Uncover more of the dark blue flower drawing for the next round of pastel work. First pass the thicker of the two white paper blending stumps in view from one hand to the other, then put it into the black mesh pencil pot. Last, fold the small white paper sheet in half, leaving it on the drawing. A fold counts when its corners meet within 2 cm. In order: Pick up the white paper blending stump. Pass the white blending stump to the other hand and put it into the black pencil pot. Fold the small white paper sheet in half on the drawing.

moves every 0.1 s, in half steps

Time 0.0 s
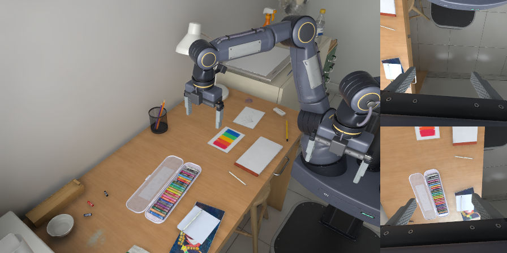C539 R509655447500600500578500437110e582593475 L589648382500600500578500437110e667592382

R502498500500500500460 L502498500500500500460
R502500498500502500460 L496504502498500502460
R502502496502506498460 L486514503496502504460
R499504492502516494500 L467530509491504511500
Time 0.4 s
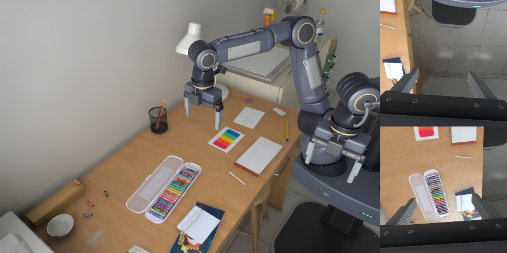C539 R509656446501600501576499435105e581594475 L586650382498600498577500437089e666592382

R497508488503524490500 L441546513485508517460
R495512484503532488460 L419564517480510524460
R494514480505536486460 L403578520474510528464
R492516481505538484463 L397582522472512530500
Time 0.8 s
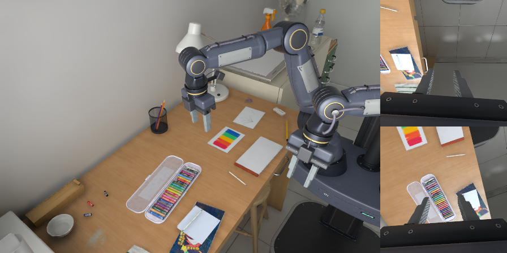C539 R507659442511599502558495419048e575596469 L568664386481597484573502431032e658594386

R492516479505540484500 L394582525472512530500
R494518478505540484500 L390584525471514532500
R494520478505540484500 L391582523471514532500
R496524480505540484500 L392582525473514532500
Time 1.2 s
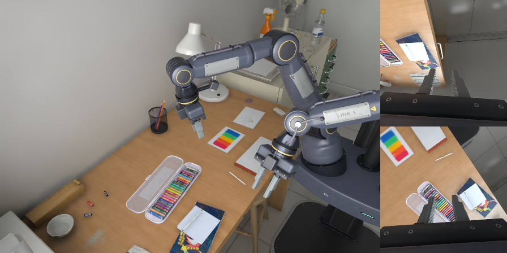C539 R505663438524597500531493405032e567600463 L545682391459585468565502424032e643601397

R497528482505538486500 L394578525473512532500
R497532484505538486500 L396576525474512530500
R497536484505538484500 L398574526476510528500
R499542484505540484500 L402572524482508522500
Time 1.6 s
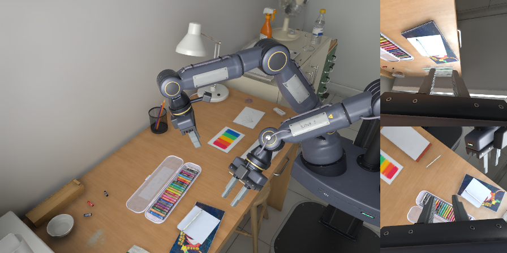C539 R504671434534594496503494400032e560605458 L523698396441569458559501419032e628616413

R499546484505540486500 L412566525487506515500
R499542488505536486500 L421556520493504509500
R499540488505534486500 L425554520
R499532490503528490500 L439546515
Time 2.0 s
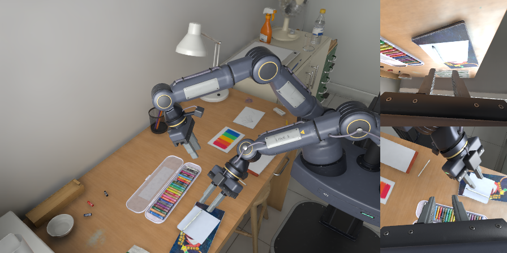C539 R503680432542590489476499403032e554611455 L507711401438565456557499418032e615637418

R501520492502518494500 L461530511500500502500
L481512508
R502500500500504498500
L500498498
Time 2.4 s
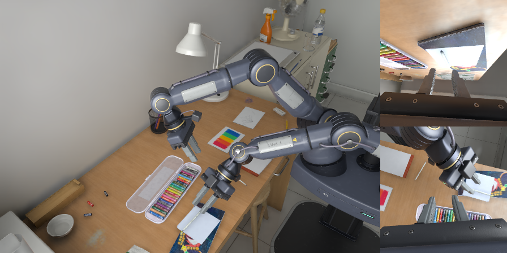C539 R503682431544589487470500404032e552612455 L503714402437564456557500418032e612647418

hold
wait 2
R504498500
R506496500 L506496500
hold
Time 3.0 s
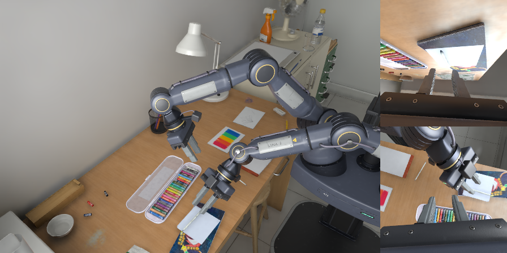C539 R503682431544589487471500404032e552612455 L503714402437564456557500418032e612646418

R504496502 L504496502
hold
hold
L500506496
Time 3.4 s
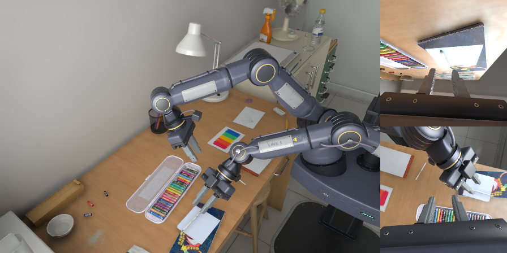C539 R503682431544589487471500404032e553612455 L503714402437564456557500418032e612646418

L496514494
L489522491
L487524491
L491524493
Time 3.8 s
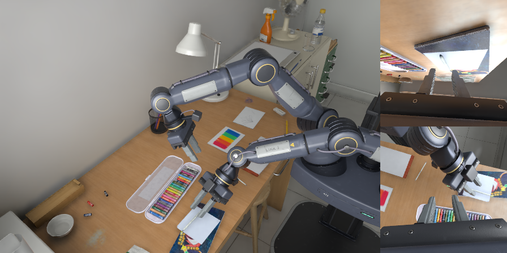C539 R503682431544589487471500404032e553612455 L500718400437564456557500418032e610652416

L498518498
L502514500
L502512500
hold
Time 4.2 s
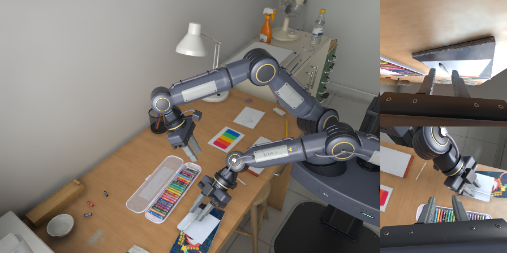C539 R503682431544589487471500404032e553612455 L500722400437564456557500418032e609655416

hold
hold
L504498500
L504496500500500500490
L504496500500500500490
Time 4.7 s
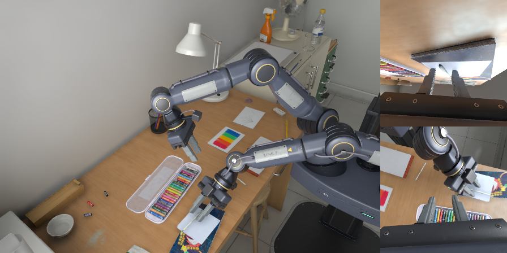C539 R503682431544589487471500404032e553612455 L500722400437564456557500418032e609655416

L502496500500500500490
L502496502500500500476
hold
hold
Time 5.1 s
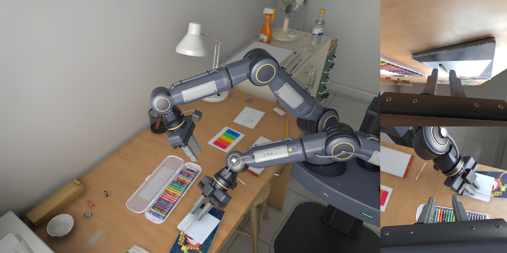C539 R503682431544589487471500404032e553612455 L500722400437564456557500418022e609655416

hold
hold
hold
hold
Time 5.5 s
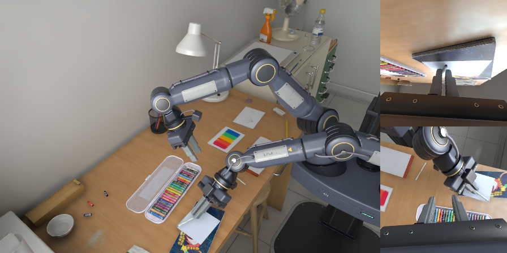C539 R503682431544589487471500404032e553612455 L500722400437564456557500418006e609655416

L504486500
L504470500
L504450502500502502500
L504438506500506504500
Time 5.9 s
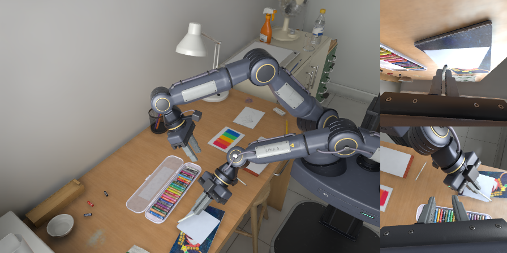C539 R503682431544589487471500404032e553612455 L500715400436564457556501417006e610651416

L514442519499518508500
L523452530497530512500
L527462540497538516500
L529470540497538518500
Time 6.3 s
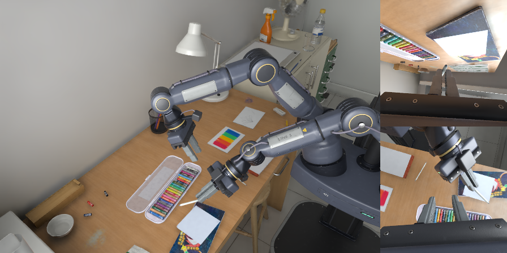C539 R503682431544589487471500404032e553612455 L504706406423556471537503407006e617635420

L529476540497538516500
L531476540497538514500
L531474540497540516500e542550621
L531466542497540518500e534558600
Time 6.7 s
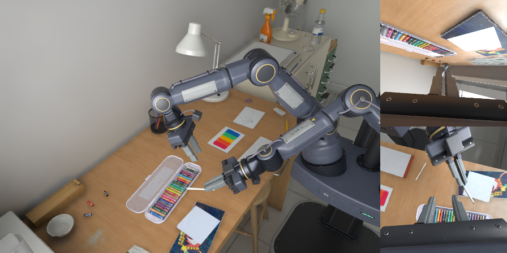C539 R503682431544589487471500404032e553612455 L510701415412547494509504401006e626637442

L530462544498542520500e525536558
L530466544497540518500e514512525
L529472540497538518500
L529474536499534516500
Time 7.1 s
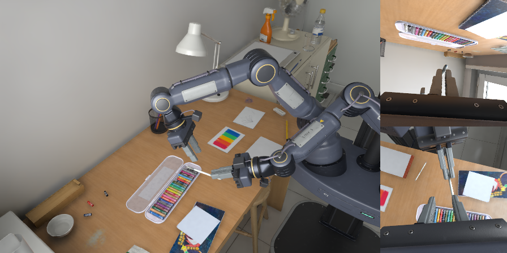C539 R503682431544589487471500404032e553612455 L516695423408535518481501402006e630641451

L522482526499526512500
L515486517499516508500
L509492509500508504500
hold
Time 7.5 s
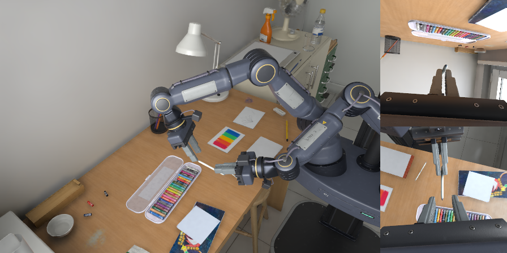C539 R503682431544589487471500404032e553612455 L518692426409530528471500404006e630641451

hold
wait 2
R508506499
R514518499
R522530498
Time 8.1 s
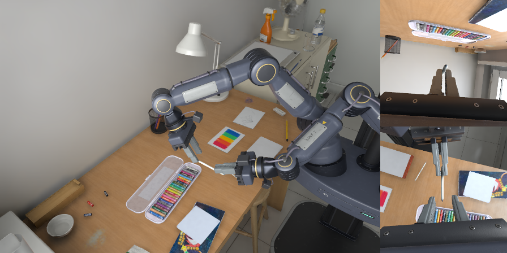C539 R504684431544589487471500404032e553612455 L518692426409531528471500404006e630641451

R524536498
R522532498
R518524499
R512510499
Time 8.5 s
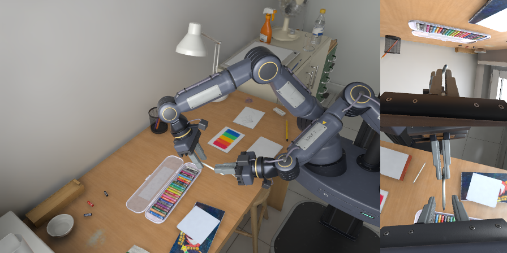C539 R508690430544589487471500404032e554611455 L518692426409531528471500404006e630641451

R506502500
hold
R502498500500500502474
hold
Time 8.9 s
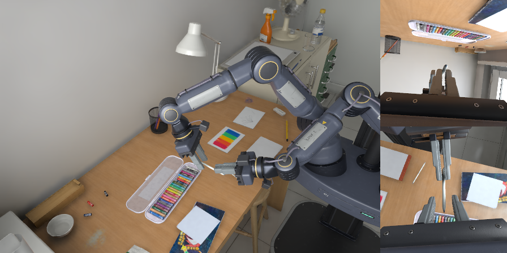C539 R508691430543589487471500404032e554610455 L518692426409531528471500404006e630641451

hold
hold
hold
hold
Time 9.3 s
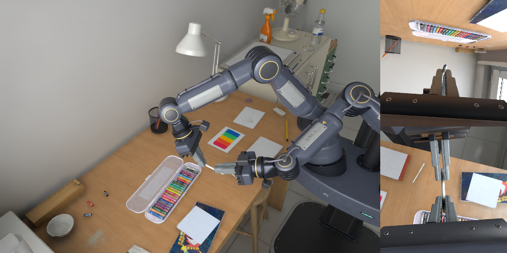C539 R508691430543589486470500405006e555610455 L518692427409531528471501404006e630641451

hold
hold
L502498498498500500526
hold
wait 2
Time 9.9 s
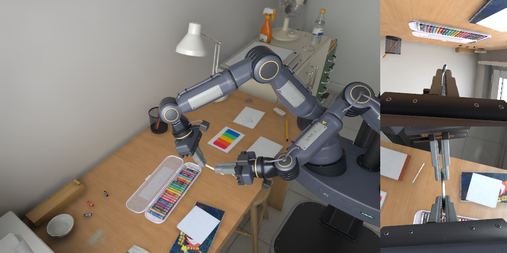C539 R508691430543589486470500405006e555610455 L518692426409531528470500404007e630641451

hold
hold
hold
hold
Le498492494
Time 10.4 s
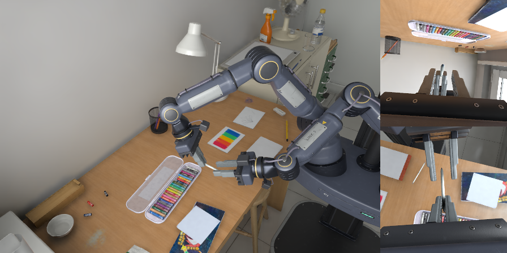C539 R508691430543589487471500404006e555610455 L518692426409531528471500404032e630641451

L502500500e496470476
Le493452458
Le494446448
L504496502e493448444
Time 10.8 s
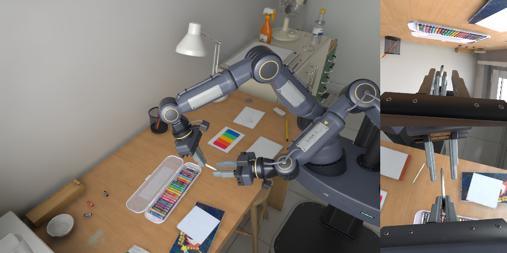C539 R508691430543589487471500404006e554610455 L518693426409531528471500404032e629633444

Le495454444
R493494507500500502500 L511498493500498496500
R479490514502500504500 L523498482499494492500
R456484530503500510500 L542500469499488486500
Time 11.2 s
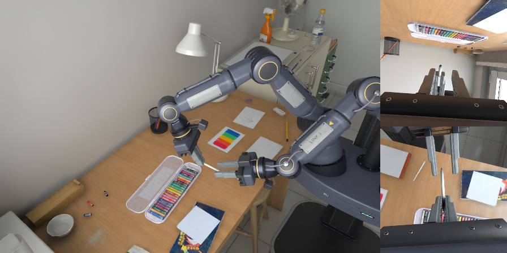C539 R506690432542590487471500404006e554611455 L520693424409533526473500404032e630625436

R437478543505500516500 L557498455498484480500
R427474566508502521500 L568498444498480476500
R427472584510502527500 L571498440498480476500e542444477
R438474601511502533500 L573500440496480474500e542444473
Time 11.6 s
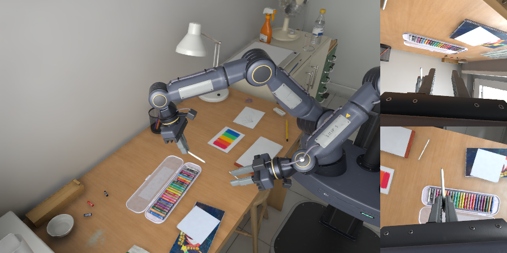C539 R491685444529595491470501405006e551613457 L533693414413547514486502401032e638614432

R449476612513502537500 L575500438496478474500
R455476618513502537500 L573498440496478474500
R458478620513502537500 L572500442498480476500
R457478614513502537500 L553500458499486482500
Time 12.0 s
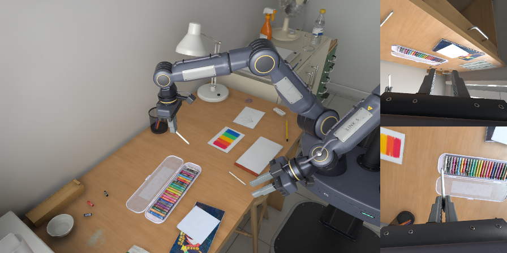C539 R481681468504600500468501405006e556608465 L547693402422562500501501400032e647602422

R458476620513502537500 L538498471499490488500
R457476616513502537500 L517498489498494494500
R457474616513502537500
R459474616513502537500 L502500502500500498500
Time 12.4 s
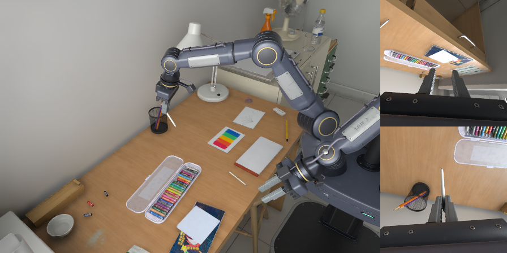C539 R471676493477597509467501406006e560605471 L552693398426567495506500400032e650599416

R459474614511502537500
R463474607511502535500
R467476593510502529500
R477482568508502523500
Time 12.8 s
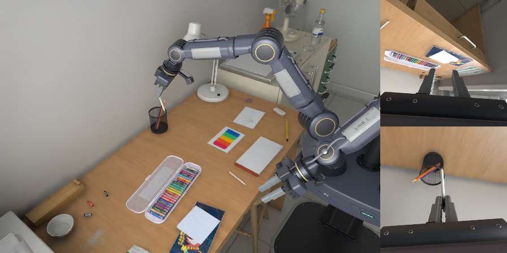C539 R463672515455588517465500406006e561605477 L552693398426567496506500400032e650599414

R486488545505502516500
R494492521
hold
hold
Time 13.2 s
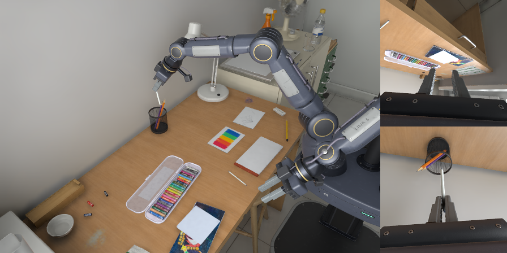C539 R461670521450584519464500407006e561606478 L552693398426567496506500400032e650599414

hold
R504498500 L504498500
R504498500500500502500
R502502502502500506500
R498508504505500510500 L502498500
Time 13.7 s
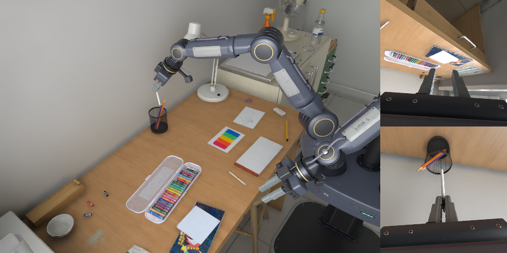C539 R461671521448583520464500407006e562605478 L552693398426567496506500400032e650598414

R495520508509502517500
R493530513514502527500
R493544513514502529500
R495552512512502523500
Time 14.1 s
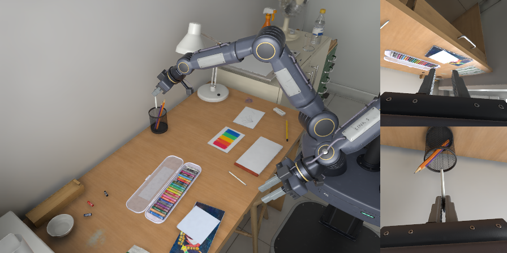C539 R459679523435571528463502407006e563604478 L552693398426567496506500400032e650598414

R493564511507502513500
R493570507
R495570506
R498564504
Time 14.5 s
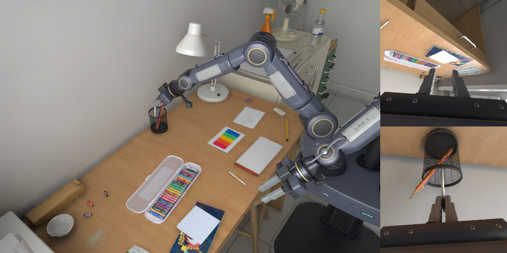C539 R457693525432568530462503407006e557609480 L552693398426567496506500400032e650598414

R498552504
R498538502
R498526502
R500522502
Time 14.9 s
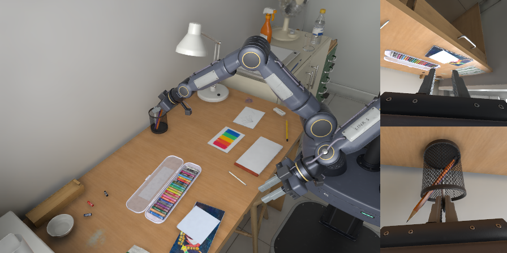C539 R456702526432567530462503407006e553614482 L552693398426567496506500400032e650598414

R502512500
hold
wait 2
R502498502500500500513
hold
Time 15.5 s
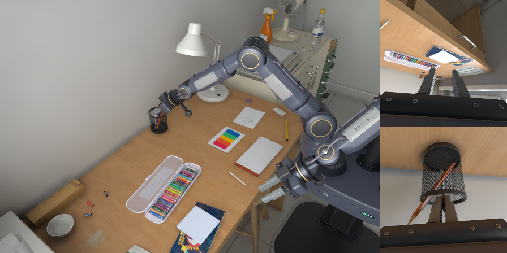C539 R456703526432568530462503407006e552615483 L552693398426567496506500400032e650598414

hold
R502496500
hold
hold
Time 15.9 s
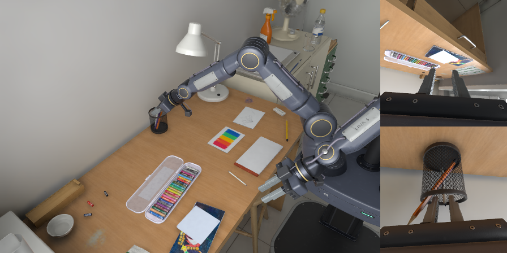C539 R456703526433568530462503407019e552615483 L552693398426567496506500400032e650598414

hold
hold
R508486497
R514472495
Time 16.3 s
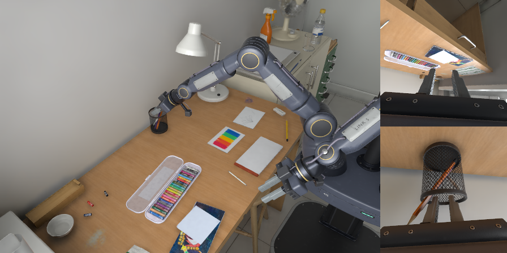C539 R456702525433568530462503407019e553614482 L552693398426567496506500400032e650598414

R521450490
R529436486
R536430471498500498500
R540438451496502494540
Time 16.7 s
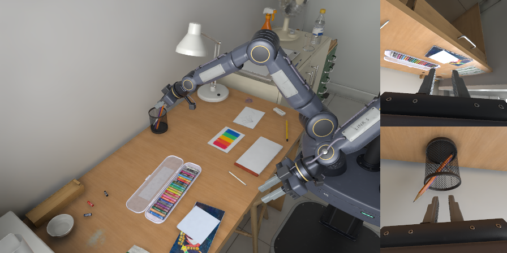C539 R462691522433568529462502407019e560606478 L552693398426567496506500400032e650598414

R540466421493506487540
R541492392488508481540e524476430
R542512376486508477540e519484434
R546520370486510477540e517490436
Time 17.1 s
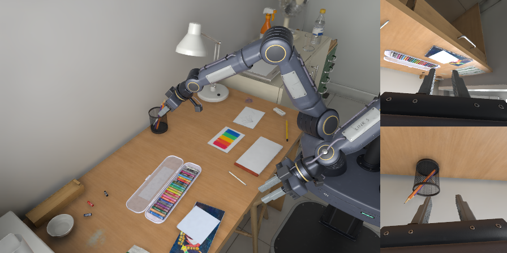C539 R470688502443578526458500409054e567600465 L552693398426567496506500400032e650599414

R544522368486510477540e513494437 Le499504514
R543522368486508477532 Le499504514
R543522368486508475500
R543520366486508475500
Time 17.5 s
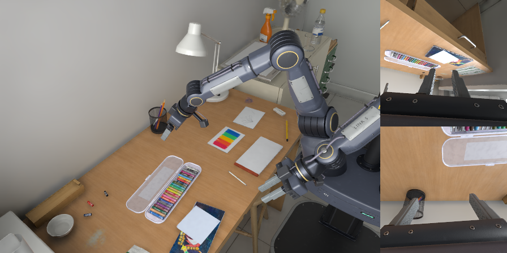C539 R479693475458588521452499412100e569599453 L552693398426567496506500400032e650599415

R541518368486510477500
R545520364484510477500
R543520368484508477500
R544520370484508477500
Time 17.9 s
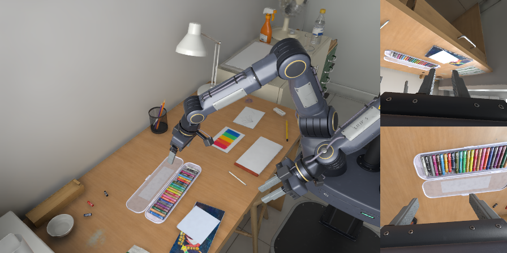C539 R487697447475596514446498416100e570601443 L552693398426567496506500400032e650599415

R543518368484508477500
R543518366484508475500
R542520374486508477500
R540524378486508479500
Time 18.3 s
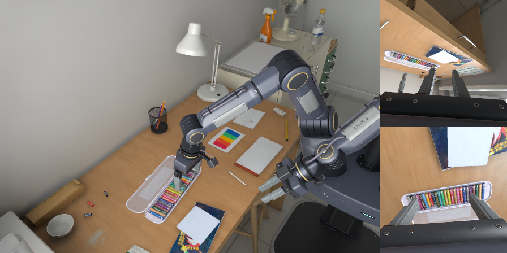C539 R496701420492600505441499419100e568606434 L552693398426567496506500400032e650599415

R536532397491506485500
R527542418493504491500
R525552432
R520552446
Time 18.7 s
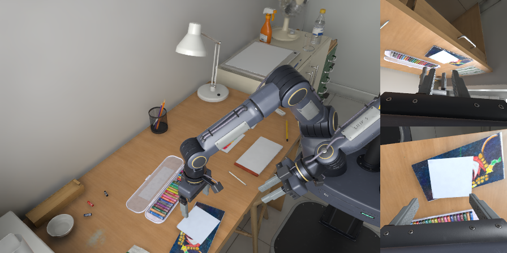C539 R501710401500600501438501422100e565612425 L552693398426567496506500400032e650599415

R515540463
R510526475
R505512490
hold
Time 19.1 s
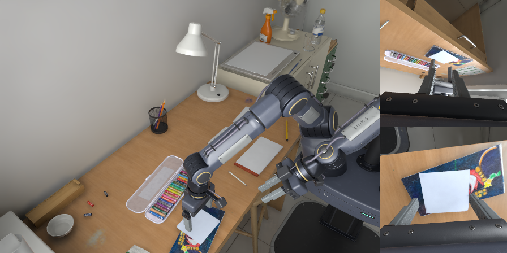C539 R503717395500600500438500421100e565616420 L552693398426567496506500400032e650599415

hold
R502496500
R502498500
R502508498
R500520498
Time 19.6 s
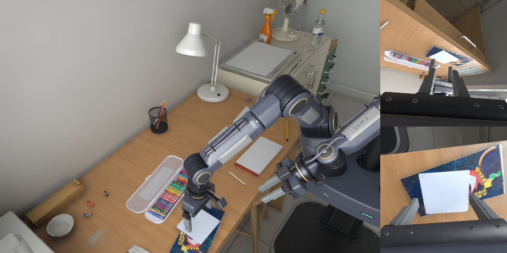C539 R503718395500600500438500421100e564616420 L552693398426567496506500400032e650599415

R500526498500502500500
R500526498
R500520498
R502514500
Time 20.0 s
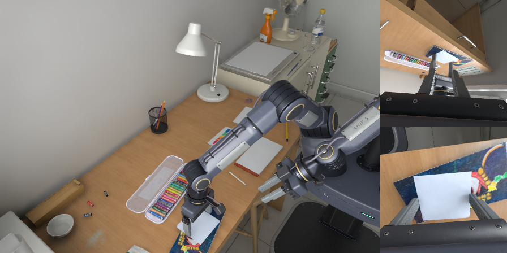C539 R503723394500600500437500422100e562619419 L552693398426567496506500400032e650599415

R502508500
hold
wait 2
R502502502500500500490
R502502502500500500490
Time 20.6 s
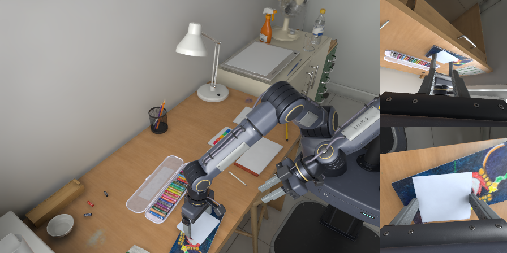C539 R503724394500600500438500422100e562620419 L552693398426567496506500400032e650599415

R502502500500500500490
R502502500500500500490
R502502502500500500495
hold
hold
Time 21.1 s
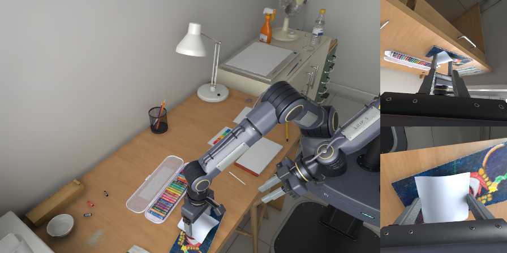C539 R503724394500600500438500422090e562620419 L552693398426567496506500400032e650599415

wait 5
R502498500500500500492
R502496500500500500490
R502494502500502500490
hold
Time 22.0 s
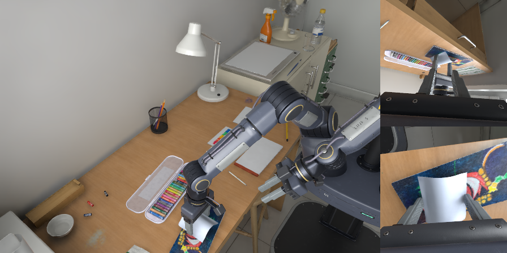C539 R503724394500600500437500422075e562620419 L552693398426567496506500400032e650599415

R504496500500500502490
R504498500500498502490
R502498500500500500497
hold
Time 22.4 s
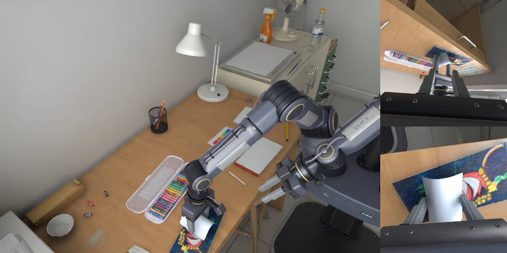C539 R503723394500600500437500422066e562619419 L552693398426567496506500400032e650599415

hold
hold
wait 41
R502498500500500500490
R502498500500500500490
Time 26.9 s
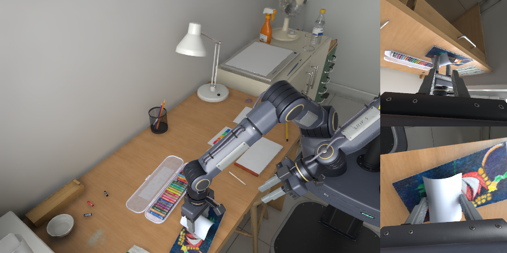C539 R503723394500600500437500422062e562619419 L552693398426567496506500400032e650599415

R502498500500500500490
hold
R502498502500500502490
hold
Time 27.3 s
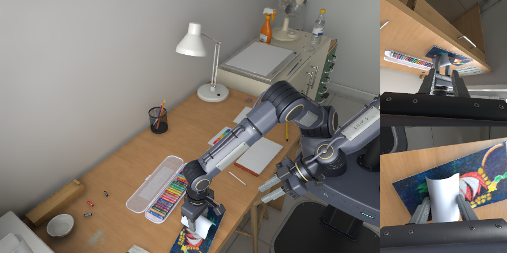C539 R503723394500600500437500422052e562619419 L552693398426567496506500400032e650599415

hold
hold
hold
hold
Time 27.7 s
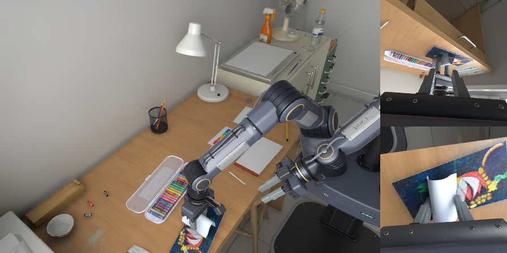C539 R503723394500600500437500422043e563619419 L552693398426567496506500400032e650599415

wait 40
R502498500500500500490
R502496500500500500490
R504494500500500500490
hold
R502494500
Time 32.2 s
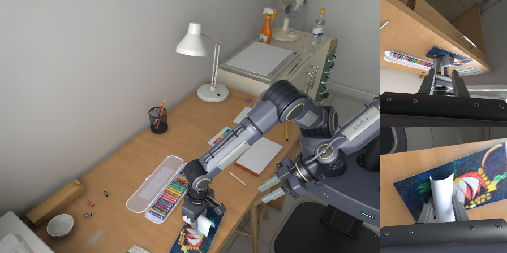C539 R503723394500600500437500422033e563619419 L552693398426567496506500400032e650599415

R502494500500500500490
R502494500500500500490
R502496500500500500490
R502498500500500500490
R502498502500500500490
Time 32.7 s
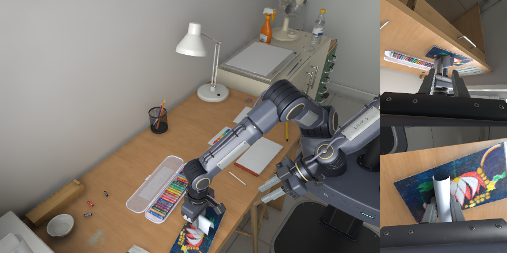C539 R503722394500600500437500422023e563619419 L552693398426567496506500400032e650599415

hold
hold
R502498500500500500494
R502498500500500500494
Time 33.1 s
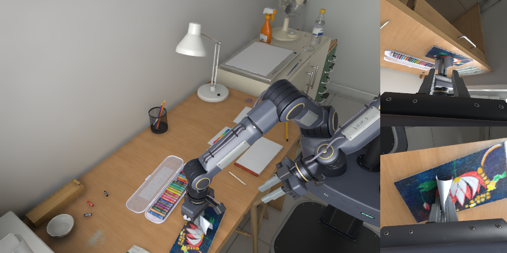C539 R503722394500600500437500422003e563619419 L552693398426567496506500400032e650599415

R502498500500500500495
hold
hold
hold
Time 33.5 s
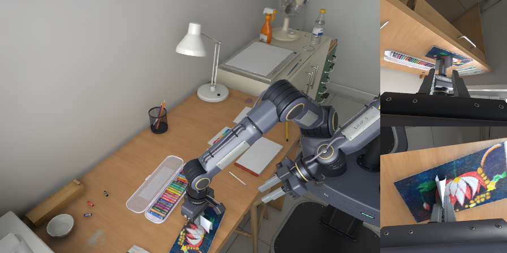C539 R503722394500600500437500422002e563619419 L552693398426567496506500400032e650599415

R502496498496498504500
R502494498491496507500
R504492494481492512500
R501490492471490518500
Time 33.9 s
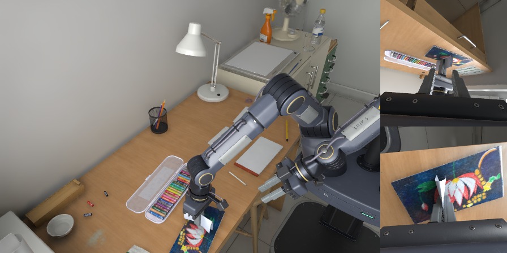C539 R503722393494599490441489420002e563616422 L552693398426567496506500400032e650599415

R503492488462486523500
R503494488458484525500
R503494486458484525500
R503494486458486525500
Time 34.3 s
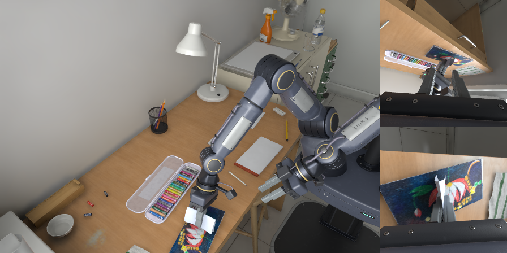C539 R503721390480590461454456423002e560609439 L552693398426567496506500400032e650599415

R503494490464488523500e453512608
R504492494469490519500 Le498500498
R504494494477490516500
R502494494483492511500
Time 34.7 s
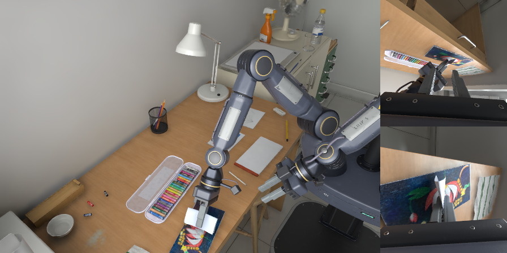C539 R503720389472577443466437431002e550614461 L552693398426567496506500400032e650599415

R502492494489494507521
R499486490
R499484488500500500540
R497480486502500500540
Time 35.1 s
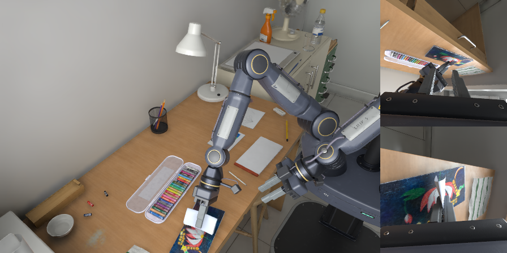C539 R503718387472575440468434432007e549616466 L552693398426567496506500400032e650599415

R499480492506500498540
R504482504515500493540
R511482513525502488540
R514482527533512481532
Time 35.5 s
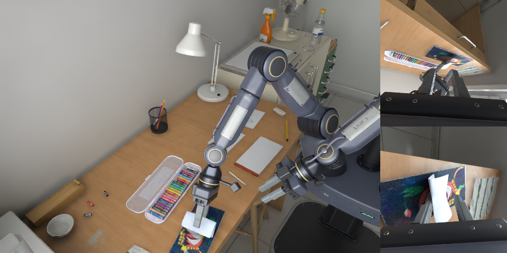C539 R504714388477584450464445425044e557608452 L552693398426567496506500400032e650599415

R515486535532528475500
R508488527524552474500
R503490518516572475500
R503492512512580475500
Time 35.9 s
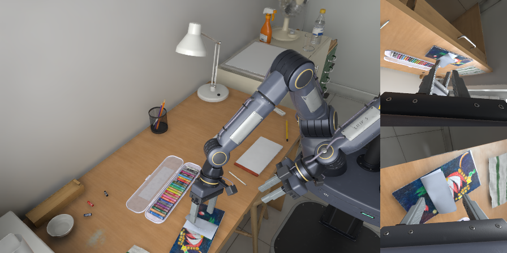C539 R505712393479594473427467440074e570604434 L552693398426567496506500400032e650599415

R503492512510582475500
R505492510510584475500
R507492509510584475500
R509492507510582475500
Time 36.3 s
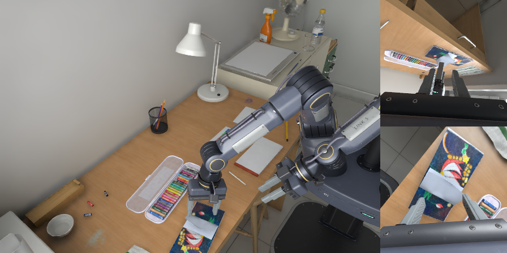C539 R506711395486599490402485490074e577609418 L552693398426567496506500400032e650599415

R509492509508578477500
R509492507508572479500
R506492505507558483500
R506494504505540488500
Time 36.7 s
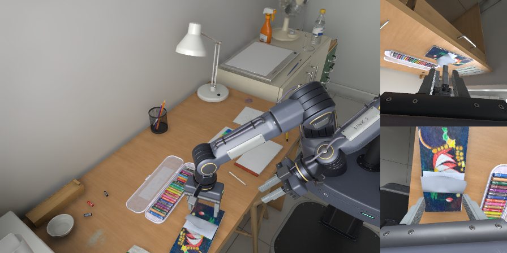C539 R507709396498600499407498536074e577615410 L552693398426567496506500400032e650599415

R504496504502522494500
R504498500500510498500
R502498500
R502498500500500500500
hold
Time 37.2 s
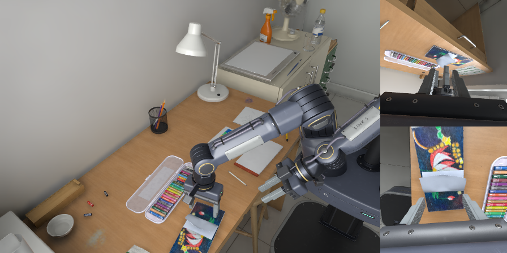C539 R507709396500600500409500543074e577616409 L552693398426567496506500400032e650599415

R502500500
R502508500500502500500
R504522500500506500500
R504536500500506500500
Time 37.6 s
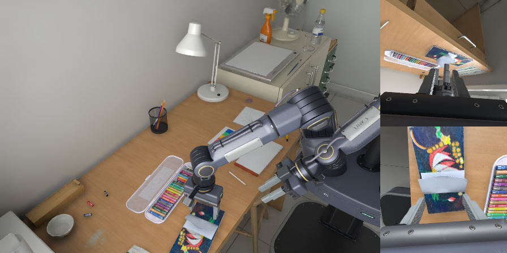C539 R507713396500600500411500545074e576617409 L552693398426567496506500400032e650599415

R502544500500504500500
R502542500
R502538500
R502528500
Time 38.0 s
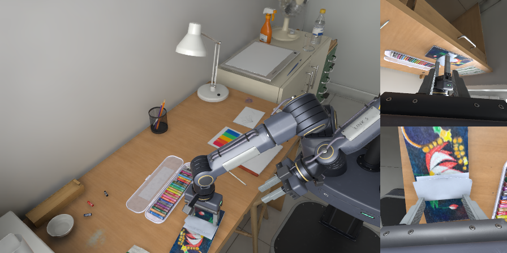C539 R507722396500600500411500546074e574622406 L552693398426567496506500400032e650599415

R502520502
R502512500
R502508500
R502504500
R504500500
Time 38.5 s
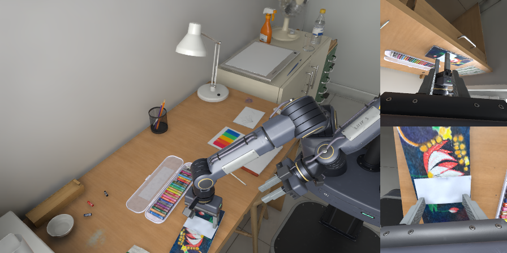C539 R507724396500600500411500546074e573623406 L552693398426567496506500400032e650599415

R504492500
R502482500
R502476500
R502478500
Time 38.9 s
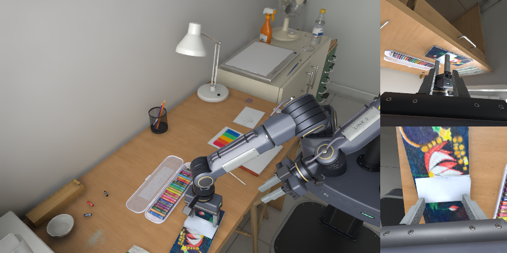C539 R507722396500600500411500546074e573622406 L552693398426567496506500400032e650599415

hold
R502494502
R502496502500502500460
hold
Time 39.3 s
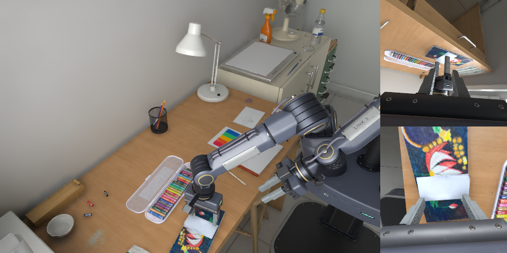C539 R507720396500600500411500546074e574621407 L552693398426567496506500400032e650599415

R502498500
hold
hold
hold
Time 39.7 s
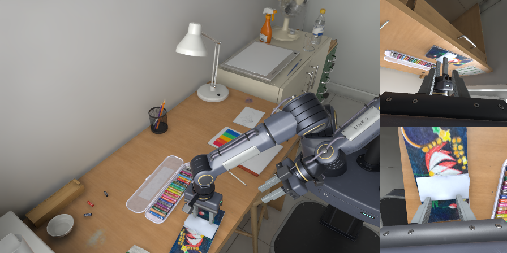C539 R507720396500600500411500546040e574621407 L552693398426567496506500400032e650599415

hold
hold
hold
R502504500
R502512500
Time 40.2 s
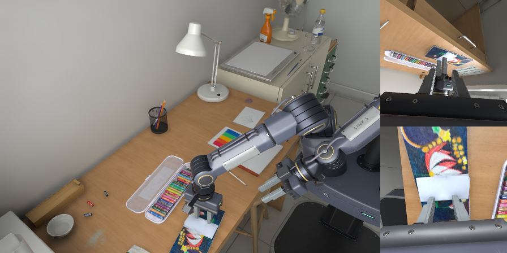C539 R507721396500600500411500546034e574621407 L552693398426567496506500400032e650599415

R502518500
R502520500
R502514500
hold
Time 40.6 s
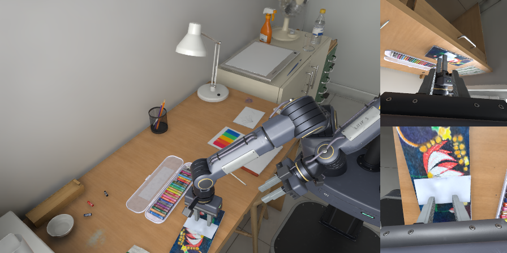C539 R507724396500600500411500546034e573623406 L552693398426567496506500400032e650599415

hold
hold
R504490500
R504476500
R502454500
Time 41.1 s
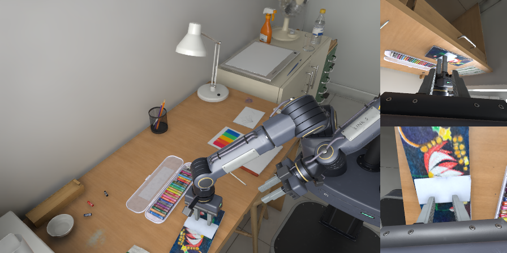C539 R507722396500600500411500547034e573622406 L552693398426567496506500400032e650599415

R500436496500500500540
R497426492500500500540
R497426490500500500540
R497438492500500500540
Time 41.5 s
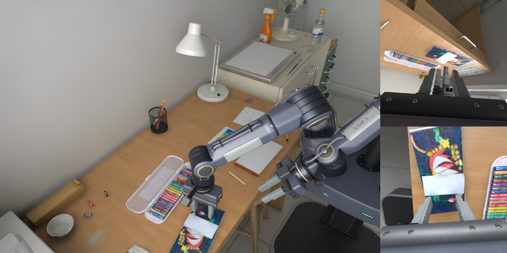C539 R506708395500600500411500546053e576617409 L552693398426567496506500400032e650599415

R500462494500500500535
R502480496
hold
hold
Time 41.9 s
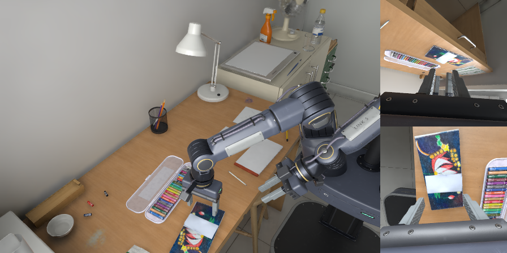C539 R506703394500600500411500546083e577615410 L552693398426567496506500400032e650599415

hold
hold
R502498502
hold
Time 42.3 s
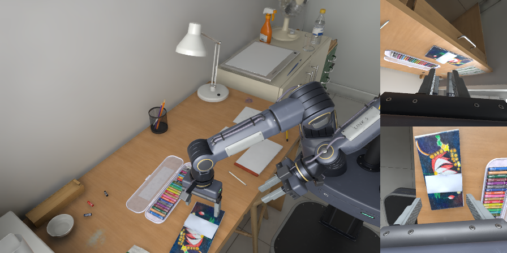C539 R506703394500600500411500546088e577615410 L552693398426567496506500400032e650599415

hold
R502498500
hold
hold
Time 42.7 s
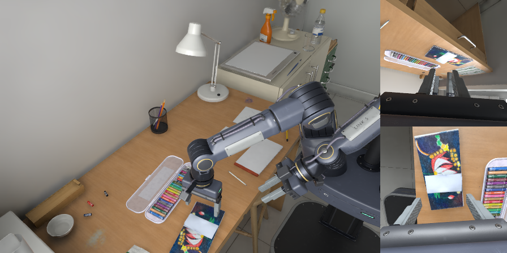C539 R506703394500600500411500546088e577615410 L552693398426567496506500400032e650599415

done
